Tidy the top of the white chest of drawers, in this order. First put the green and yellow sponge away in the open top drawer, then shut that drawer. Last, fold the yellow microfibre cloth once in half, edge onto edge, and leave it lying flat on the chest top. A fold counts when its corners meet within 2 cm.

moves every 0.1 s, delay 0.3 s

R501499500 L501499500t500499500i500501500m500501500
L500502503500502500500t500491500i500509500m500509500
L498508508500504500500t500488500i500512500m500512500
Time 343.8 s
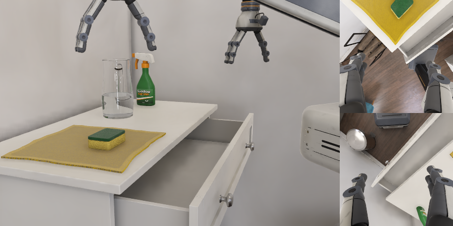C512 R562516532501600500409501458126t500425646i512574647m488574647e579461515 L471502429500600500591500541126t500575645i512426647m488426647e493451422

L495518516500509500500t500489500i500511500m500511500
L491529525500514500500t500492500i500511500m500511500
L488536532500518500500t500493500i500511500m500511500
L487539535500519500500t500494500i500504500m500504500
L488539535500519500500t500494500i500504500m500504500
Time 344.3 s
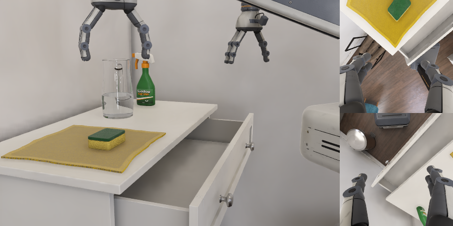C512 R562516532501600500409501458126t500425646i512574647m488574647e579461515 L469507434500600500595500532107t500563646i512439647m488439647e492454425

L488538534501519500500t500501500
L488538534501519501500t500490501i500513500m500513500
L487539534501519501500t500498500i500502500m500502500
L488539534500519500500t500495500i500503500m500503500
L488538533500518500500t500502499i500495500m500495500
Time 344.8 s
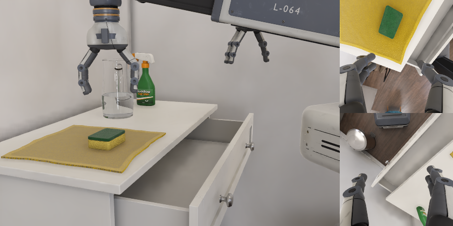C512 R562516532501600500409501458126t500425646i512574647m488574647e579461515 L462529452501600500600499499091t500556646i512448647m488448647e485471440

L490531527501515500500t500501499
L494521519501510501500
L497510510501505501500
L500502503500502500500
L501499500500501500500
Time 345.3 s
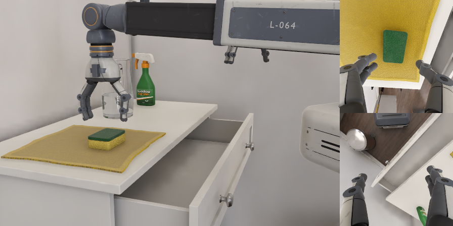C512 R562516532501600500409501458126t500425646i512574647m488574647e579461515 L456548469501600500595499468086t500552646i512449647m488449647e477487455

L501498499
hold
L501503500
L501512502
L501521503
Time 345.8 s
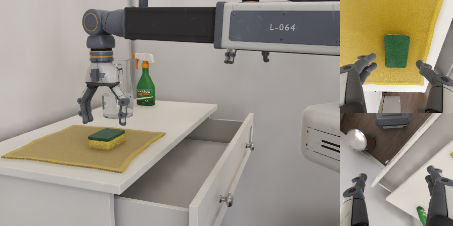C512 R562516532501600500409501458126t500425646i512574647m488574647e579461515 L455550471500600500594500465087t500552645i512448647m488448647e476490458

L501527503500501500500
L501525502
L501518500
L502509499
hold
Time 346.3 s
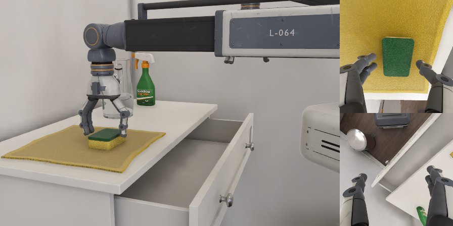C512 R562516532501600500409501458126t500425646i512574647m488574647e579461515 L455560472500600500593500464087t500552645i512448647m488448647e476497459

L501499500
Lt500493500i500504500m500504500
Lt500486500i500511500m500511500
Lt500488500
Li500511500m500511500
Lt500497500i500505500m500505500
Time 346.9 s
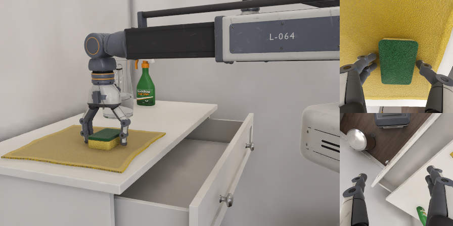C512 R562516532501600500409501458126t500425646i512574647m488574647e579461515 L455564472500600500593500464085t500551646i512449647m488449647e476502459

Lt500497500i500505500m500505500
Lt500496500i500505500m500505500
Lt500498499i500502499m500502499
Lt500494499i500505499m500505499
Lt500490499i500507499m500507499
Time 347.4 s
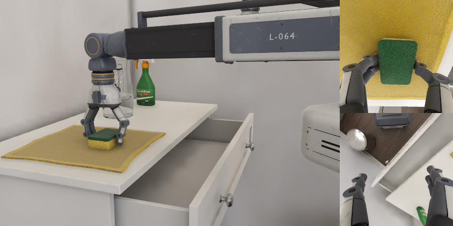C512 R562516532501600500409501458126t500425646i512574647m488574647e579461515 L455564472500600500593500464061t500539646i512461647m488462647e476502459

Lt500490499i500508499m500507499
Lt500491499i500508499m500507499
Lm500507499
Lt500495500i500505500m500505500
Lt500497500i500504500
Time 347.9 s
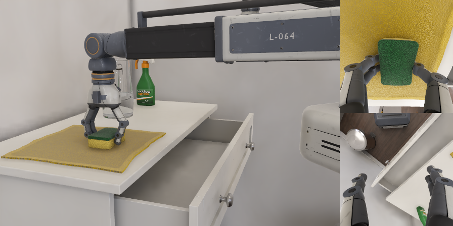C512 R562516532501600500409501458126t500425646i512574647m488574647e579461515 L455564472500600500593500464051t500534645i512466646m488466646e476502459

Li500503500m500503500
Lt500498500m500502500
L501497499i500502500
hold
L502497499t500498500m500502500
hold
Li500502500
hold
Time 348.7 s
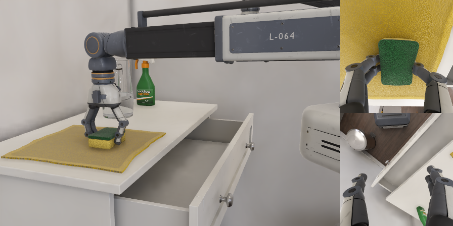C512 R562516532501600500409501458126t500425646i512574647m488574647e579461515 L455564472500600500593500464050t500534646i512467647m488467647e476502459

L500495499
L501489499
L504484499500503500500
L509481497500508500500
L518483494500515500500
L527489491500524500500t500498499
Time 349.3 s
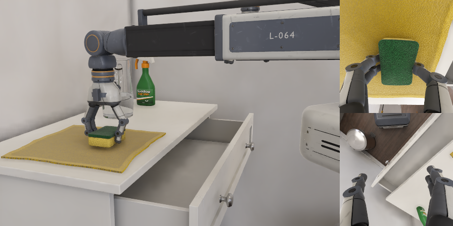C512 R562516532501600500409501458126t500425646i512574647m488574647e579461515 L455562472500600500593500464052t500535646i512466647m488467647e477500459

L533496489500529500500
L534499488500531500500
L535499488500532499500
L536499488500533499500m500502500
L536500488500533499500
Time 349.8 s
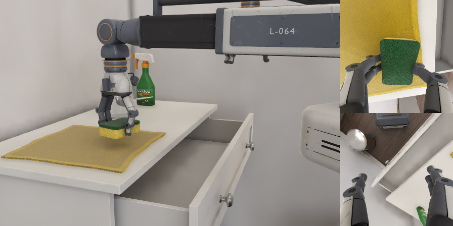C512 R562516532501600500409501458126t500425646i512574647m488574647e579461515 L466556469500600500577500436053t500536646i512466647m488467647e487495455

L535500488500532500500
L534500488500532500500
L535499488500532499500
L535499489500532499500
L533499489500531500500
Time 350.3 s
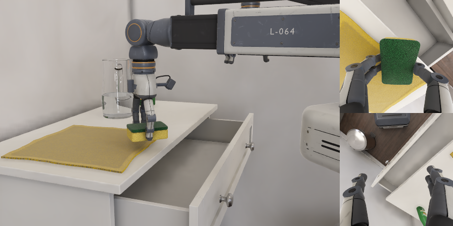C512 R562516532501600500409501458126t500425646i512574647m488574647e579461515 L484556463500600500528500404053t500536646i512466647m488466647e505495448

L527500491500525500500
L519500493500517499500
L511499496500510499500
hold
hold
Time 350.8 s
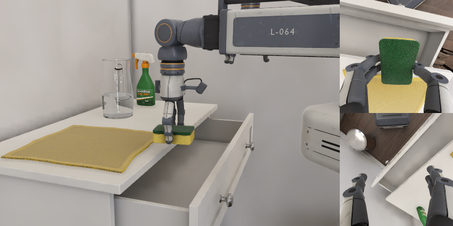C512 R562516532501600500409501458126t500425646i512574647m488574647e579461515 L501557457500600500473500404053t500536646i512466647m488466647e521496442

hold
hold
L502503499
L504509499
L505520498
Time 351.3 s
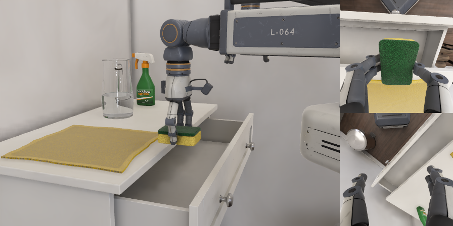C512 R562516532501600500409501458126t500425646i512574647m488574647e579461515 L503557456500600500465500406053t500536646i512466647m488466647e523496441

L505531498
L504540499
L502545499
L501548499
L500549499
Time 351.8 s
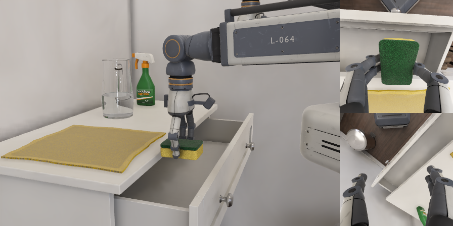C512 R562516532501600500409501458126t500425646i512574647m488574647e579461515 L505568456501600500465500406053t500536646i512466647m488466647e524502441

L501547500
L501542500
L501533499
L501524499
L501514499
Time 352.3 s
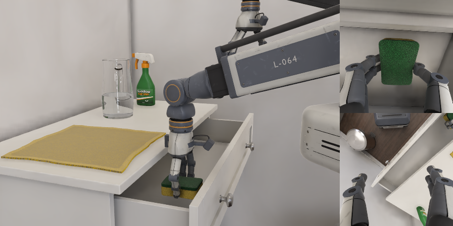C512 R562516532501600500409501458126t500425646i512574647m488574647e579461515 L505594456501600500465500406053t500536646i512466647m488466647e524523441

L500507500
Lt500501500i500498500m500498500
Lt500507500i500492500m500492500
Lt500511500i500487500m500487500
Lt500510500i500489499m500488499
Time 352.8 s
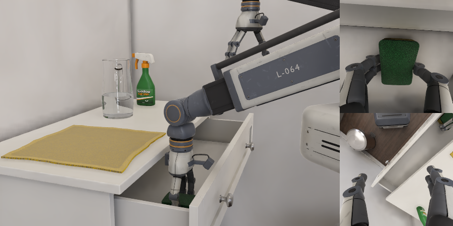C512 R562516532501600500409501458126t500425646i512574647m488574647e579461515 L505604456500600500465500406053t500536646i512466647m488466647e523532442

Lm500493499
hold
Li500499500
hold
hold
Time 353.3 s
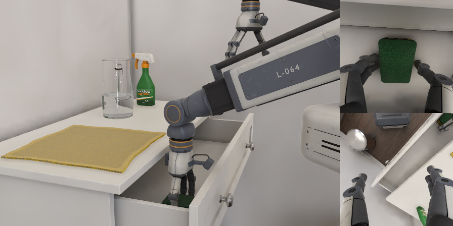C512 R562516532501600500409501458126t500425646i512574647m488574647e579461515 L505604456500600500465500406079t500549646i512453646m488453647e523533442

R500503495501498501500t500508500i500492500m500492500 L501491499
R500510489501495502500t500512500i500488500m500488500 L501481499
R498521480502491502500t500511500i500489500m500489500 L501465500
R497530472503487503500t500509499i500490499m500490499 L500453500
R496536467504484504500t500507500i500489500m500489500 L500446500
R496537465504483505500t500506500i500489500m500489500 L501443499
R495538465504483505500t500506500i500495500m500495500 L501443499
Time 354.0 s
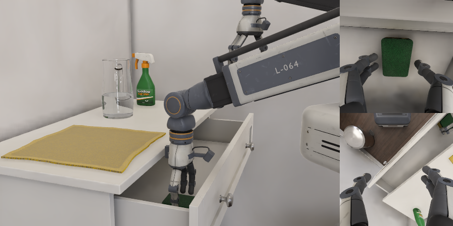C512 R561521528499600501412500452109t500436646i512562647m488562647e580465511 L505596456500600500465500406079t500549646i512452647m488453646e524526441

R496538466504484505500t500507500i500496500m500496500 L500447499500499500500t500496500i500504500m500504500
R496537467504484505500t500501500i500499500m500499500 L495455497500493500500t500488500i500512500m500512500
R495536467504483505500t500505501i500492500m500492500 L490464493500486500500i500512500m500512500
R495537466504483505500t500500499i500498500m500498500 L484476489500478500500t500491500i500512500m500512500
R496539465504483505500t500505500i500497500m500497500 L479486487501471501500t500489500i500512500m500512500
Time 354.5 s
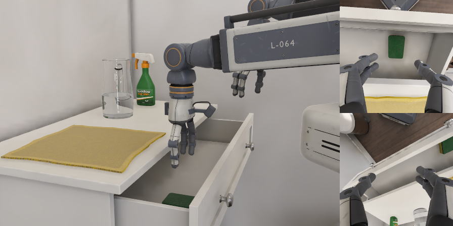C512 R559541510490599507431498428088t500446646i512551647m488551647e585483491 L505568456500600500466500406078t500548646i512453647m488453646e525504440

R496539467504484505500t500517499i500489500m500489500 L477491485501467501500t500488500i500511500m500511500
R496539472504486505500t500502500i500502500m500502500 L476493485501467501500t500496499i500503500m500503500
R497539481504491507500 L476493485501467501500t500497500i500503500m500502500
R498539489504495508500t500492500 L477493485501467501500t500497500m500501500
R500538495503498508500 L477493485500468501500t500493499i500505499m500505499
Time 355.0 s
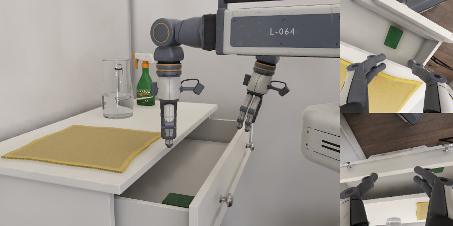C512 R556562493479597509456499410074t500453646i512544647m488544647e590500474 L496556450499600501507501400043t500531646i512471647m488471647e518495436

R500535499503499508500 L477493485500468501500t500498500i500502500m500501500
R501527500502500506500 L477493485501468501500t500496499i500504499m500504499
R501517500502500504500 L478493485501467501500t500501500i500500501m500500501
R501507500 L478493485501468501500i500499500
R501501500500500501500 L479493486501470501500i500499500
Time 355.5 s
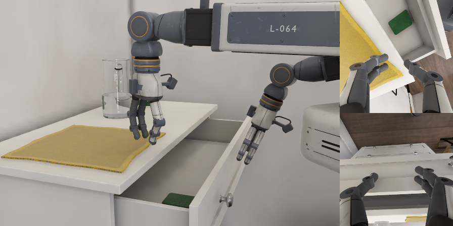C512 R554583487465593513465500406080t500450646i512548647m488548647e597518468 L483553442498600502562503422033t500525645i512475646m488475646e507493430

L484494489500477501500
L490496493500485501500
L496497497500493501500
hold
L501499500500500500500
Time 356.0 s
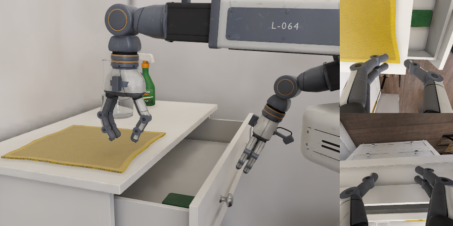C512 R554587487462591514465500406081t500450646i512548647m488548647e598523467 L472550435496600502594505465033t500525645i512475646m488475647e498491425

L501499500
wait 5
R497498501
R491498503
R482499507
R474500510
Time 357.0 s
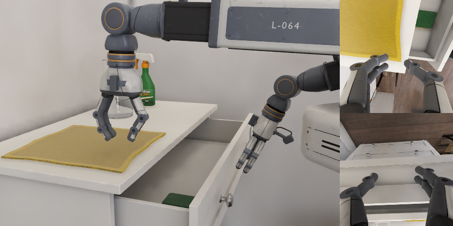C512 R554587487462591514465500406081t500450646i512548647m488548647e598523467 L471550434495600502596505471033t500525645i512475646m488475647e497490424

R467499513
R460498515
R458498516
R458498516
R458498516
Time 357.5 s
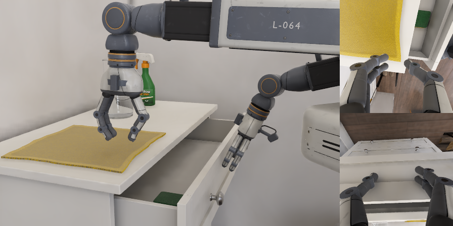C512 R543587492462592513466500406081t500450646i512548647m488549646e589523471 L471550434495600502596505471033t500525645i512475646m488475647e497490424

R459498516
R462498515
R467498513
R474498510
R480498507m500499500
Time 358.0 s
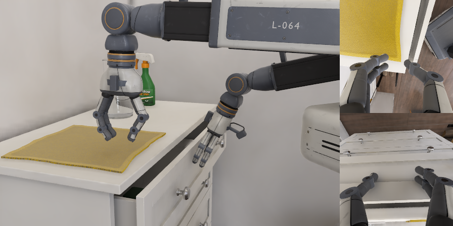C512 R522587499462592514466500406081t500450646i512548647m488549647e569524479 L471550434495600502596505471033t500525645i512475646m488475647e497490424

R486498505
R490498504
hold
hold
R500499500
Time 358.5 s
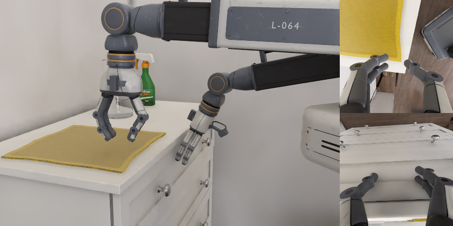C512 R511587503462591514466500406081t500450646i512548647m488549647e557525484 L470550434495600502596505471033t500525645i512475646m488475647e497490424

hold
R501498500
R505495498
R510489496500502500500
R514478492498507501500
R515468488495513501500
R511458487492521501500
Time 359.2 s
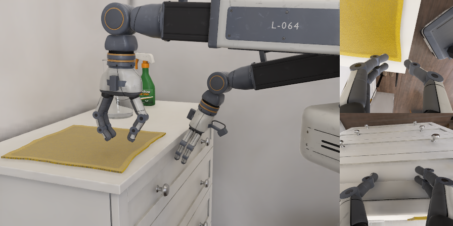C512 R512586503462591514465500406081t500450646i512548647m488548647e557524484 L470550434495600502596505471033t500525645i512475646m488475647e497490424

R505455487490527501500
R498459489489529502500
R492468491489529502500
R486479493488529502500
R481486495488529502500
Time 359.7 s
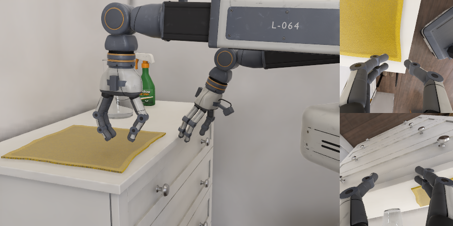C512 R516567497465592516436489424081t500450646i512548647m488548647e561510478 L471550434495600502596505471033t500525645i512475646m488475647e497490424

R479490496489530502500
R479491496489530502500
R479491496489530502500
R478491496489530502500
R479491496489529502500
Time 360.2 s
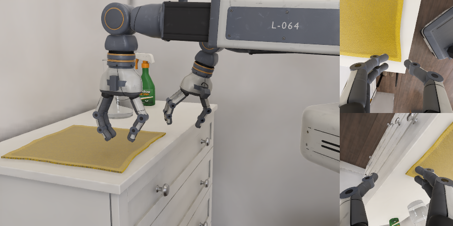C512 R507559494470594514407475472081t500450646i512548647m488548647e551500476 L470550434495600502596505471033t500525645i512475646m488475647e497490424

R482492497490526502500
R487493498493520502500
R492495498495513501500
hold
R500498499499502500500
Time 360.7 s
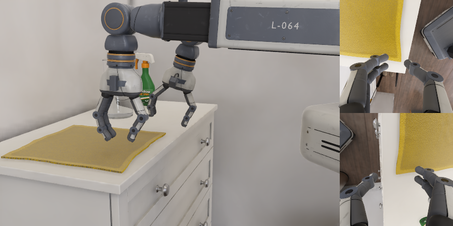C512 R496555492474596511407472525081t500450646i512548647m488548647e537496477 L470550434495600502596505471033t500525645i512475646m488475647e497490424

hold
hold
hold
hold
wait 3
R502506501 L500507499
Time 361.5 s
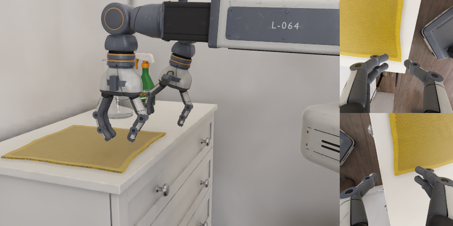C512 R495554492475596510410473534081t500450646i512548647m488548647e534495478 L470550434495600502596505471033t500525645i512475646m488475647e497490424

R502515501 L499516498
R502525501 L499526496
R503530501500499501500 L499530495
R502527501 L499528496
R502521501 L499522498
R502515500 L500515499
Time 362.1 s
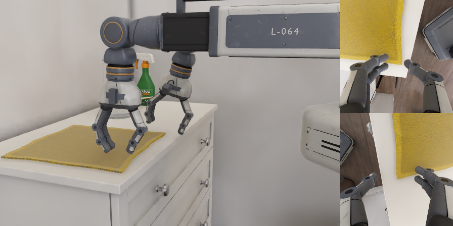C512 R495562492475596510410473534081t500450646i512548647m488548647e535500478 L470559433495600502596505471033t500525645i512475646m488475647e496496424

R501509500 L501509500
R501505500 Lt500501501
Ri500499500 Li500500501
Lm500501500
Ri500498500 Lt500502502
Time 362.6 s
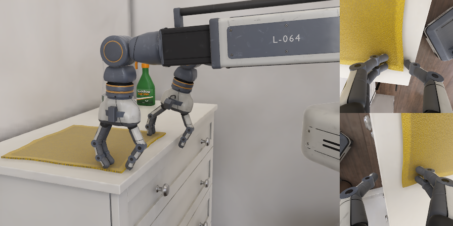C512 R496571493473596510410471533082t500450646i512549647m488549646e536509478 L469566432495600502595506471033t500525644i512475646m488474647e496503423

Lt500503502
Rm500498501 L500505500
Ri500497501m500497501 L500502500t500498501i500504500m500504500
Lt500496500i500505500m500505500
Ri500497501 Lt500495500i500505500
Ri500497501 Lt500495500i500505500m500504500
Rm500497501 Lt500495500i500505500m500504500
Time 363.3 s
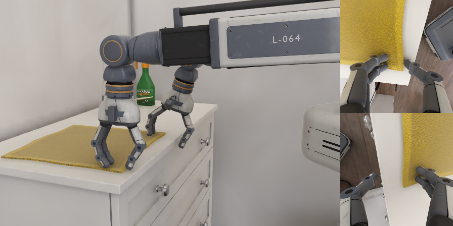C512 R496571493472596510410470533082t500450646i512550646m488550646e536509478 L469566432495600502596505471032t500525645i512475647m488475646e496503423

Ri500496501 Lt500495500m500504500
Ri500496500 Lt500495500i500505500m500504500
Rm500497500 Lt500495500m500504500
Lt500495500i500504500m500504500
Rm500497500 Lt500495500i500504500m500504500
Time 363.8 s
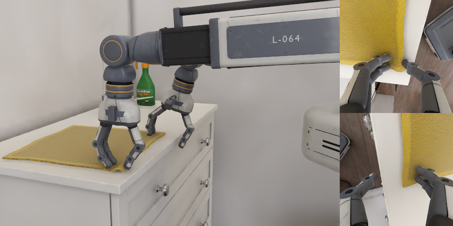C512 R496571493472596510410470533082t500450646i512549647m488549647e536509478 L469566432495600502596505471022t500520646i512481646m488481646e496503423

Lt500495500i500504501m500504501
Lt500495500i500504501m500504501
L501502500t500495500i500504500m500504500
Rm500497501 Lt500494500i500505500m500505500
Ri500496501 Lt500494500i500501500m500505500
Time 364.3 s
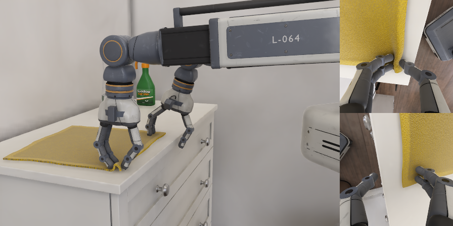C512 R496571493472596510410470533082t500450646i512549646m488549646e536509478 L469566432495600502596505471011t500514646i512486646m488486646e496503423

Lt500493499m500505500
Lt500498499m500506500
Rm500496500 Lt500496498i500502499m500502499
Lt500488495i500508497m500508497
Lt500480491i500514495m500513494
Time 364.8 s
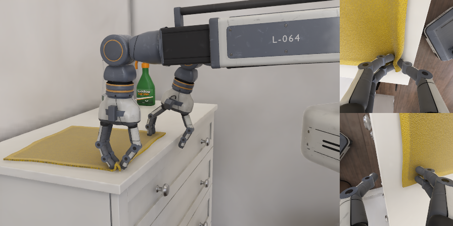C512 R496571493472596510410470533082t500450646i512549647m488549647e536509478 L469565432495600502596506471005t500510647i512486647m488490647e496503423

L500502500t500476487i500518493m500517492
Ri500496500 L501496500
L501489500
Ri500496500 L501485500i500514494
Rm500497501 L501484500
hold
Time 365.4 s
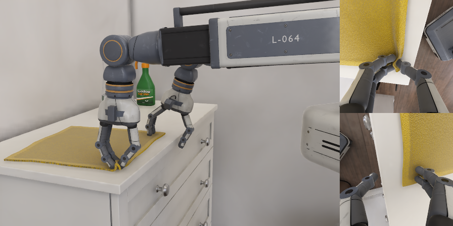C512 R496571493472595510410470533081t500450646i512548647m488548646e536509478 L469565432495600502596505471000t500507646i512491646m488491646e496503423

L501495500
hold
hold
hold
hold
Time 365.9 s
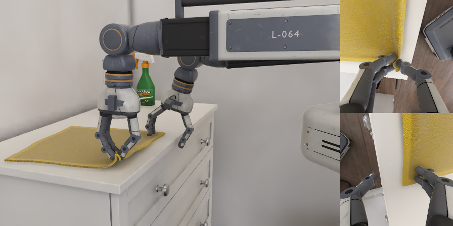C512 R495571493472595510410470533081t500450646i512548646m488548647e536509478 L469560432495600502596505471000t500507646i512491646m488491646e496498423

L500500500
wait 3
R502502500t500502499 L501499499
R503501499t500508499i500493500m500494500 L502499499
R504500499t500505500i500495500m500495500 L504499499
R505500499i500494500 L505499499
R505500499t500501500i500494500m500495500 L505499498
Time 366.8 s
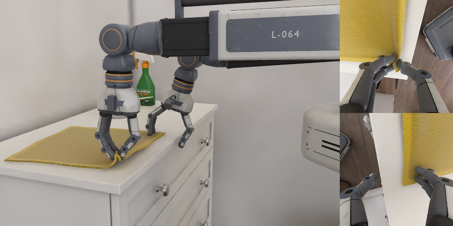C512 R496571493472596510410470533080t500451645i512548646m488549647e536509478 L469560432495600502596505471000t500507646i512491646m488491646e496499423

R504500499t500501500m500495500 L505499498
R504500499t500504500i500494500m500495500 L505498498
R505500499t500505500m500495500 L505498498
R505500499i500495500m500495500 L505499498
R505500499t500505500i500495500m500491500 L505499499
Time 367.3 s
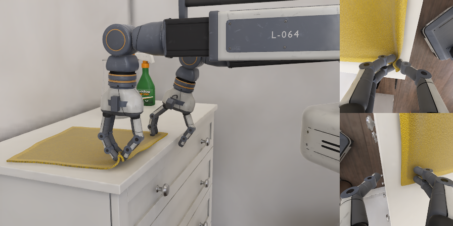C512 R497570492473596510410471533071t500456645i512544646m488545646e537509478 L471560432495600502596505471000t500507646i512491646m488491646e498499422

R505500499t500505500i500495500m500489500 L505499499
R505500499t500505500i500491500m500488500 L505498498
R504500499t500505500i500489500 L505499498
R504500499t500505500i500492500m500497500 L505499498
R505500499t500505500i500495500m500502500 L505499499
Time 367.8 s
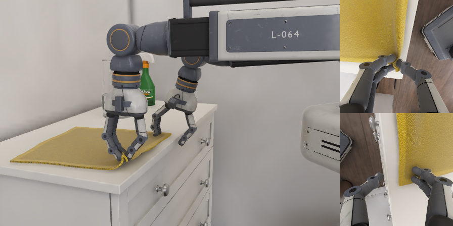C512 R499570491473596510410471533059t500464645i512541646m488540646e539508477 L473560431495600502596505471000t500507646i512491646m488491646e500499422

R505500499t500505500i500492500 L505498499
R505500499t500502500i500494500m500499500 L505498499
R505500499t500505499i500496500m500494500 L505499498
R505500499t500503500i500501500m500497500 L505499498
R504500499t500505500m500490500 L505499498
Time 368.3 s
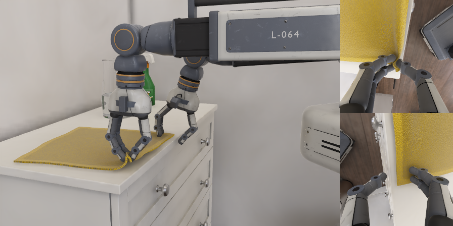C512 R500569491473596510410471533048t500471645i512534646m488538646e540508477 L476560430495600502596505471000t500507646i512491646m488491646e502499421

R504499499t500504500m500488500 L505498498
R505499499t500504500m500488500 L505498498
Rt500504500m500488500 L505499498
R504500499t500504500m500500499 L505499499
R505500499t500504500m500501499 L504499499
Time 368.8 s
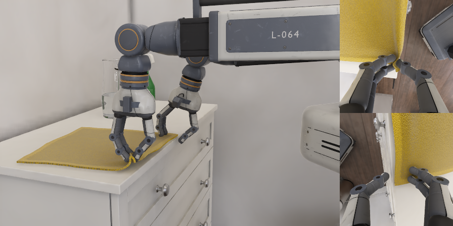C512 R501569490473596510410471533040t500476645i512535646m488531647e542508476 L478560429495600502596505471000t500507646i512491646m488491646e504499420

R505500499t500504500 L505498499
R504499499t500503499i500496500m500494500 L505498498
R504498499t500502500i500497500m500497500 L505499498
R504498499i500489500m500489500 L504499498
R504499499i500488500m500488500 L503499499
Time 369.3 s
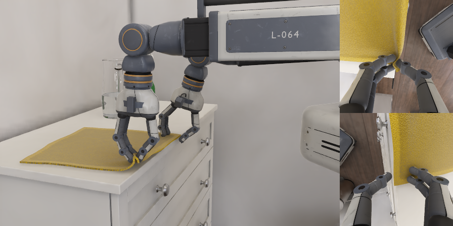C512 R503569490474596510410472533034t500482645i512535646m488531646e543507476 L480560429495600502596505471000t500507646i512491646m488491646e506498419

R503499500t500504500i500495500m500495500
Ri500495500m500495500
Rt500504501i500495500m500494500
R501500500t500504501m500495500
Rt500504501i500494500m500494500
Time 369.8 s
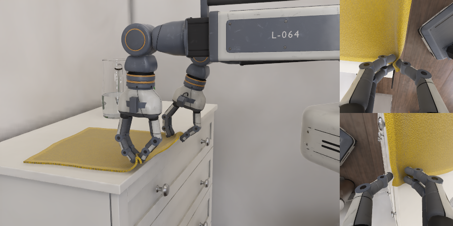C512 R504568490473596510410472533022t500485645i512526647m488523647e544507475 L481560428495600502596505471000t500507646i512491646m488491646e508499419

Rt500506500i500494500m500494500
Rt500506499i500494499m500494499
Rt500506499i500493499m500493499
Rt500506499i500493499m500499499
Rt500504500
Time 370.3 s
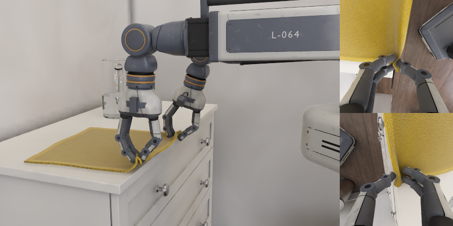C512 R504568490473596510410471533011t500492646i512521647m488520647e544507475 L481560428495600502596505471000t500507646i512491646m488491646e508499419

Ri500494500
Rt500504498i500494498m500495499
Rt500512493i500488496m500488497
R501502500500500499500t500519488i500482493m500482494
R501501500i500482493
R502495500
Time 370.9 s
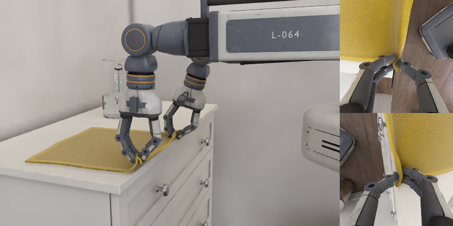C512 R504568490473596510410471533002t500499645i512517647m488517646e544507475 L481560428495600502596505471000t500507646i512491646m488491646e508499419

R502489500i500484494
R501485500
R501484500
R501489500
hold
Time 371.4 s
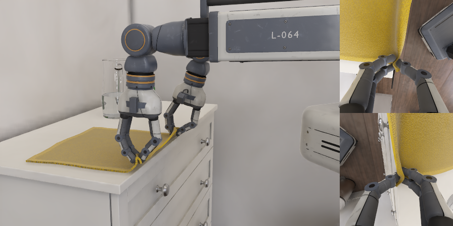C512 R504565490474596510410472533000t500501643i512515646m488515646e544505475 L481560428495600502596505471000t500507646i512491646m488491646e508499419

hold
hold
R502493500499500499500 L502493499500501500500
R502486500499500497500 L503485499
R503474499499500495500 L504474499500501500500
R504465498498500494500 L505465498500502500500
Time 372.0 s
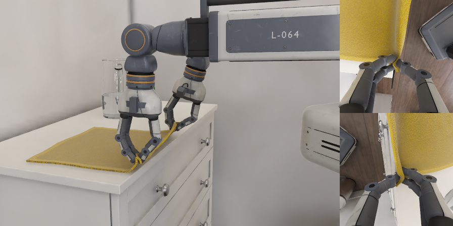C512 R504562490474596510410472533000t500501643i512515646m488515646e544501475 L481560428495600502596505471000t500507646i512491646m488491646e508499419

R506457498497500493500 L506458498500502500500
R506454499496501492500 L506455498500502500500
R505455499497501491500 L506456498500502500500
R505459499497500492500 L506461497500502500500
R504470498498500494500 L504471498500502500500
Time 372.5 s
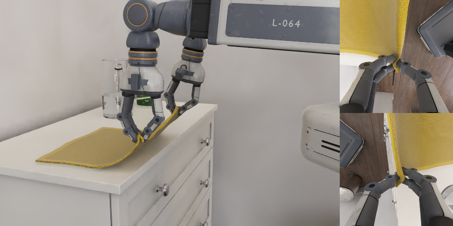C512 R506548489483598507408482534000t500501643i512514646m488515646e541489476 L483546427495600502595505468000t500507646i512491646m488491646e509488418

R503481499 L503481499
R502490500499500498500 L502490500
hold
hold
hold
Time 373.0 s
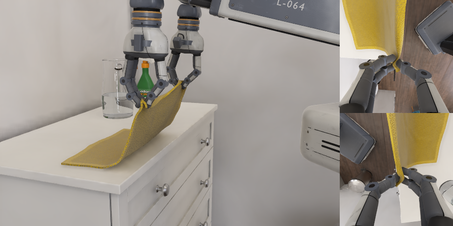C512 R508531488494600503407494535000t500501643i512514646m488515646e535473478 L485529427495600502594505465000t500507646i512491646m488491646e511474417

L501499499
R499501501501500502500 L498502500
R495506502502500504500 L494506502
R488513504503500508500 L488513505
R481520507504500512500 L481521508
R477525509506500515500 L476527510
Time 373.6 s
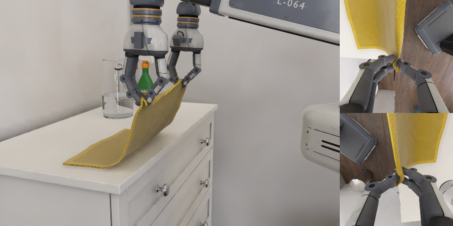C512 R508530489495600502406494535000t500501643i512514646m488515646e535472479 L484529427495600502594505465000t500507646i512491646m488491646e510474417

R475528510507500517500 L473530511
R474529510507500518500 L472531511
R473530510507501518500 L471531511500501501500
R472531511507501519500 L471531511
R472531511507500519500 L471531512
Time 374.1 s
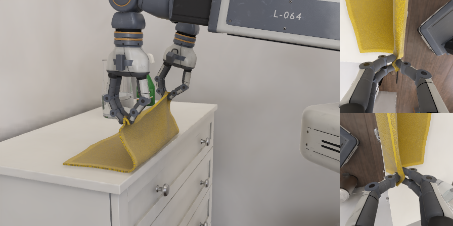C512 R497541492474596511410472533000t500501643i512514646m488515646e537484478 L474541431496600502594505465000t500507646i512491646m488491646e500483421

R474526510506500516500 L473527511
R476519509505500512500 L475520510
R477511508503500508500 L478511508
R480504508 L480504508
R484500507 L484500506
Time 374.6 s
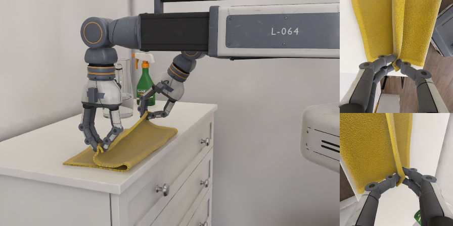C512 R481558498446581521424442529000t500502643i512514646m488515646e538505477 L458558437496600502593505465000t500507646i512491646m488491646e484497428

R489499505500500501500 L489498504
R494498502 L494498502
R499498501
hold
hold
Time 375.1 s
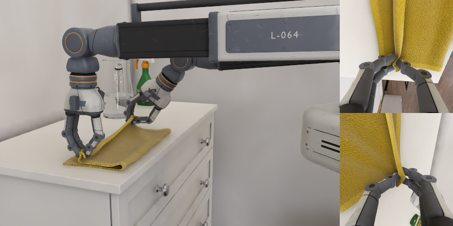C512 R471561502440577523428436527000t500502643i512514646m488515646e531511480 L448562441495600502593505465000t500507646i512491646m488491646e474500431

hold
hold
L502497499
hold
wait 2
Rt500512493i500487495m500487495 Lt500482490i500512495m500514494
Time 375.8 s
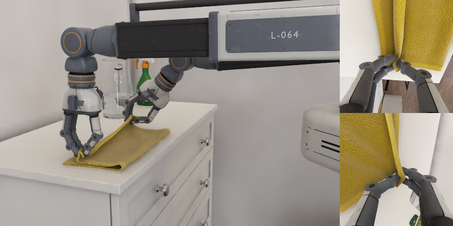C512 R470561502440577523428436527000t500502643i512514646m488515646e531511480 L447561441495600502593505465000t500507646i512491646m488491646e474500431

Rt500498498i500495497m500495497 Lt500495495i500503498m500504497
Rt500482502i500503500m500503500 Lt500510499i500492500m500492500
Rt500477503i500507501m500507501 Lt500515500i500488501m500488500
Rt500477503i500509502m500509502 Lt500515501i500487502m500486501
Rt500489501i500505501m500505501 Lt500509501i500493501m500492501
Rt500497500 Lt500503500
Lm500500501
R500498500 L499498501t500499500i500501500m500501500
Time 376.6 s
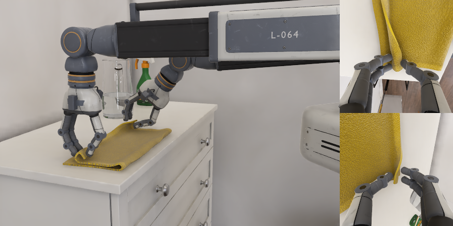C512 R470561502440577523428436527021t500481645i512519647m488519646e531511480 L447561441495600502593505465021t500520645i512481646m488482646e474500431

R499498500501500501500 L494498502m500501500
R497497501502500503500 L487499502
R495497502502500504500 L481499503
R493497503502500505500 L478499503
R493497503502500506500 L478498501
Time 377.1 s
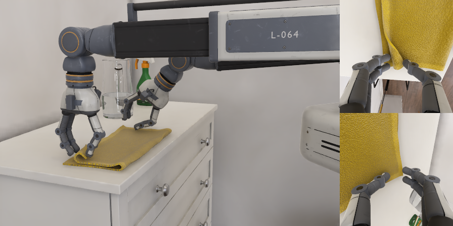C512 R470561502439576524429435527026t500477645i512521647m488521647e530511480 L445561442495600502593505465026t500522646i512479647m488479647e473500432

R494497503502500506500 L482500499
R495497502502500506500 L487503497
R497498501 L492505498
R499498500501500502500 L497505499
L500503499
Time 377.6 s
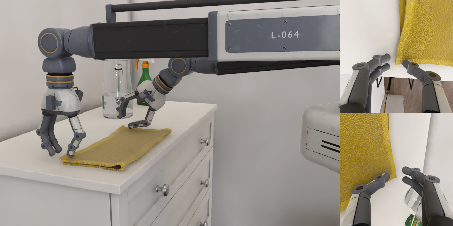C512 R465560504433569526435428524026t500478645i512521647m488521647e530513480 L434562442495600502593505465026t500522646i512479647m488479647e462500433

L501501499
hold
R501499500
hold
R501496500 L501496500
R502490500 L501490500
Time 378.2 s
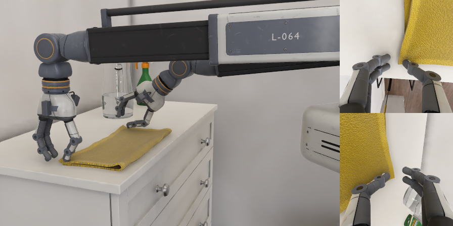C512 R464560504431567527437426523026t500478645i512521647m488521647e531515480 L433565442495600502593505465026t500522645i512479647m488479647e459502433

R502481499t500492500i500509500m500508500 L502482499t500509500i500492500m500492500
R504472499499500499500t500486500i500514500m500514500 L505472499t500515500i500486500m500486500
R508468497498500496500 L512467497t500513500i500487500
R515469494497500492500t500493500 L521465496t500507500
R521471492496500489500 L529466494
R524473491495500487500 L533468492
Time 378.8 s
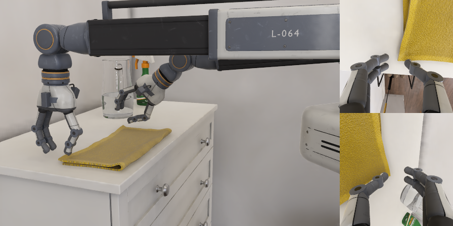C512 R465553504431567527437426524039t500471646i512528647m488527647e531509480 L433558442495600502593505465039t500529646i512473647m488473647e460497432

R525475491494500486500 L535468492
R525475490494500486500 L536468492
R526474490495500486500 L537468492
R526474490495500486500 L537469492
R522478492495500488500 L531473493
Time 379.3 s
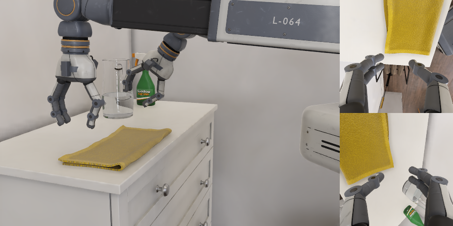C512 R475539500446581521424442529053t500464646i512535647m488535647e533490479 L447541438495600502593506465054t500536646i512465647m488465647e474483429

R516484494496500491500 L522480495
R510491497498500494500 L513488497
R504495498 L506494499
hold
hold
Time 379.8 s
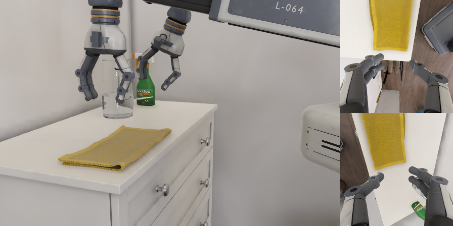C512 R487529496465593514413463533053t500464646i512535647m488535647e532475479 L464527435495600502593506464054t500536646i512465647m488465647e490472425

hold
hold
hold
hold
hold
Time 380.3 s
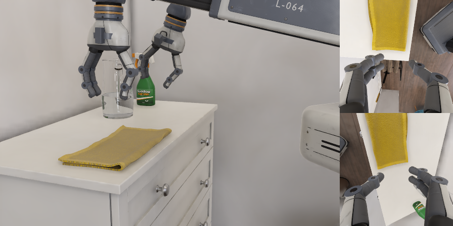C512 R488528495468594513412465533053t500464646i512535647m488535647e532473479 L465526435495600502593505464054t500536646i512465647m488465647e491471425

hold
hold
hold
hold
hold
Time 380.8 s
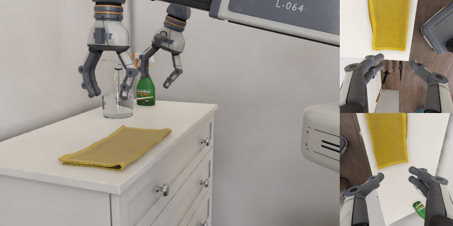C512 R488528495468594513412465533053t500464646i512535647m488535647e532473479 L465526435495600502593505464054t500536646i512465647m488465647e491471425

done
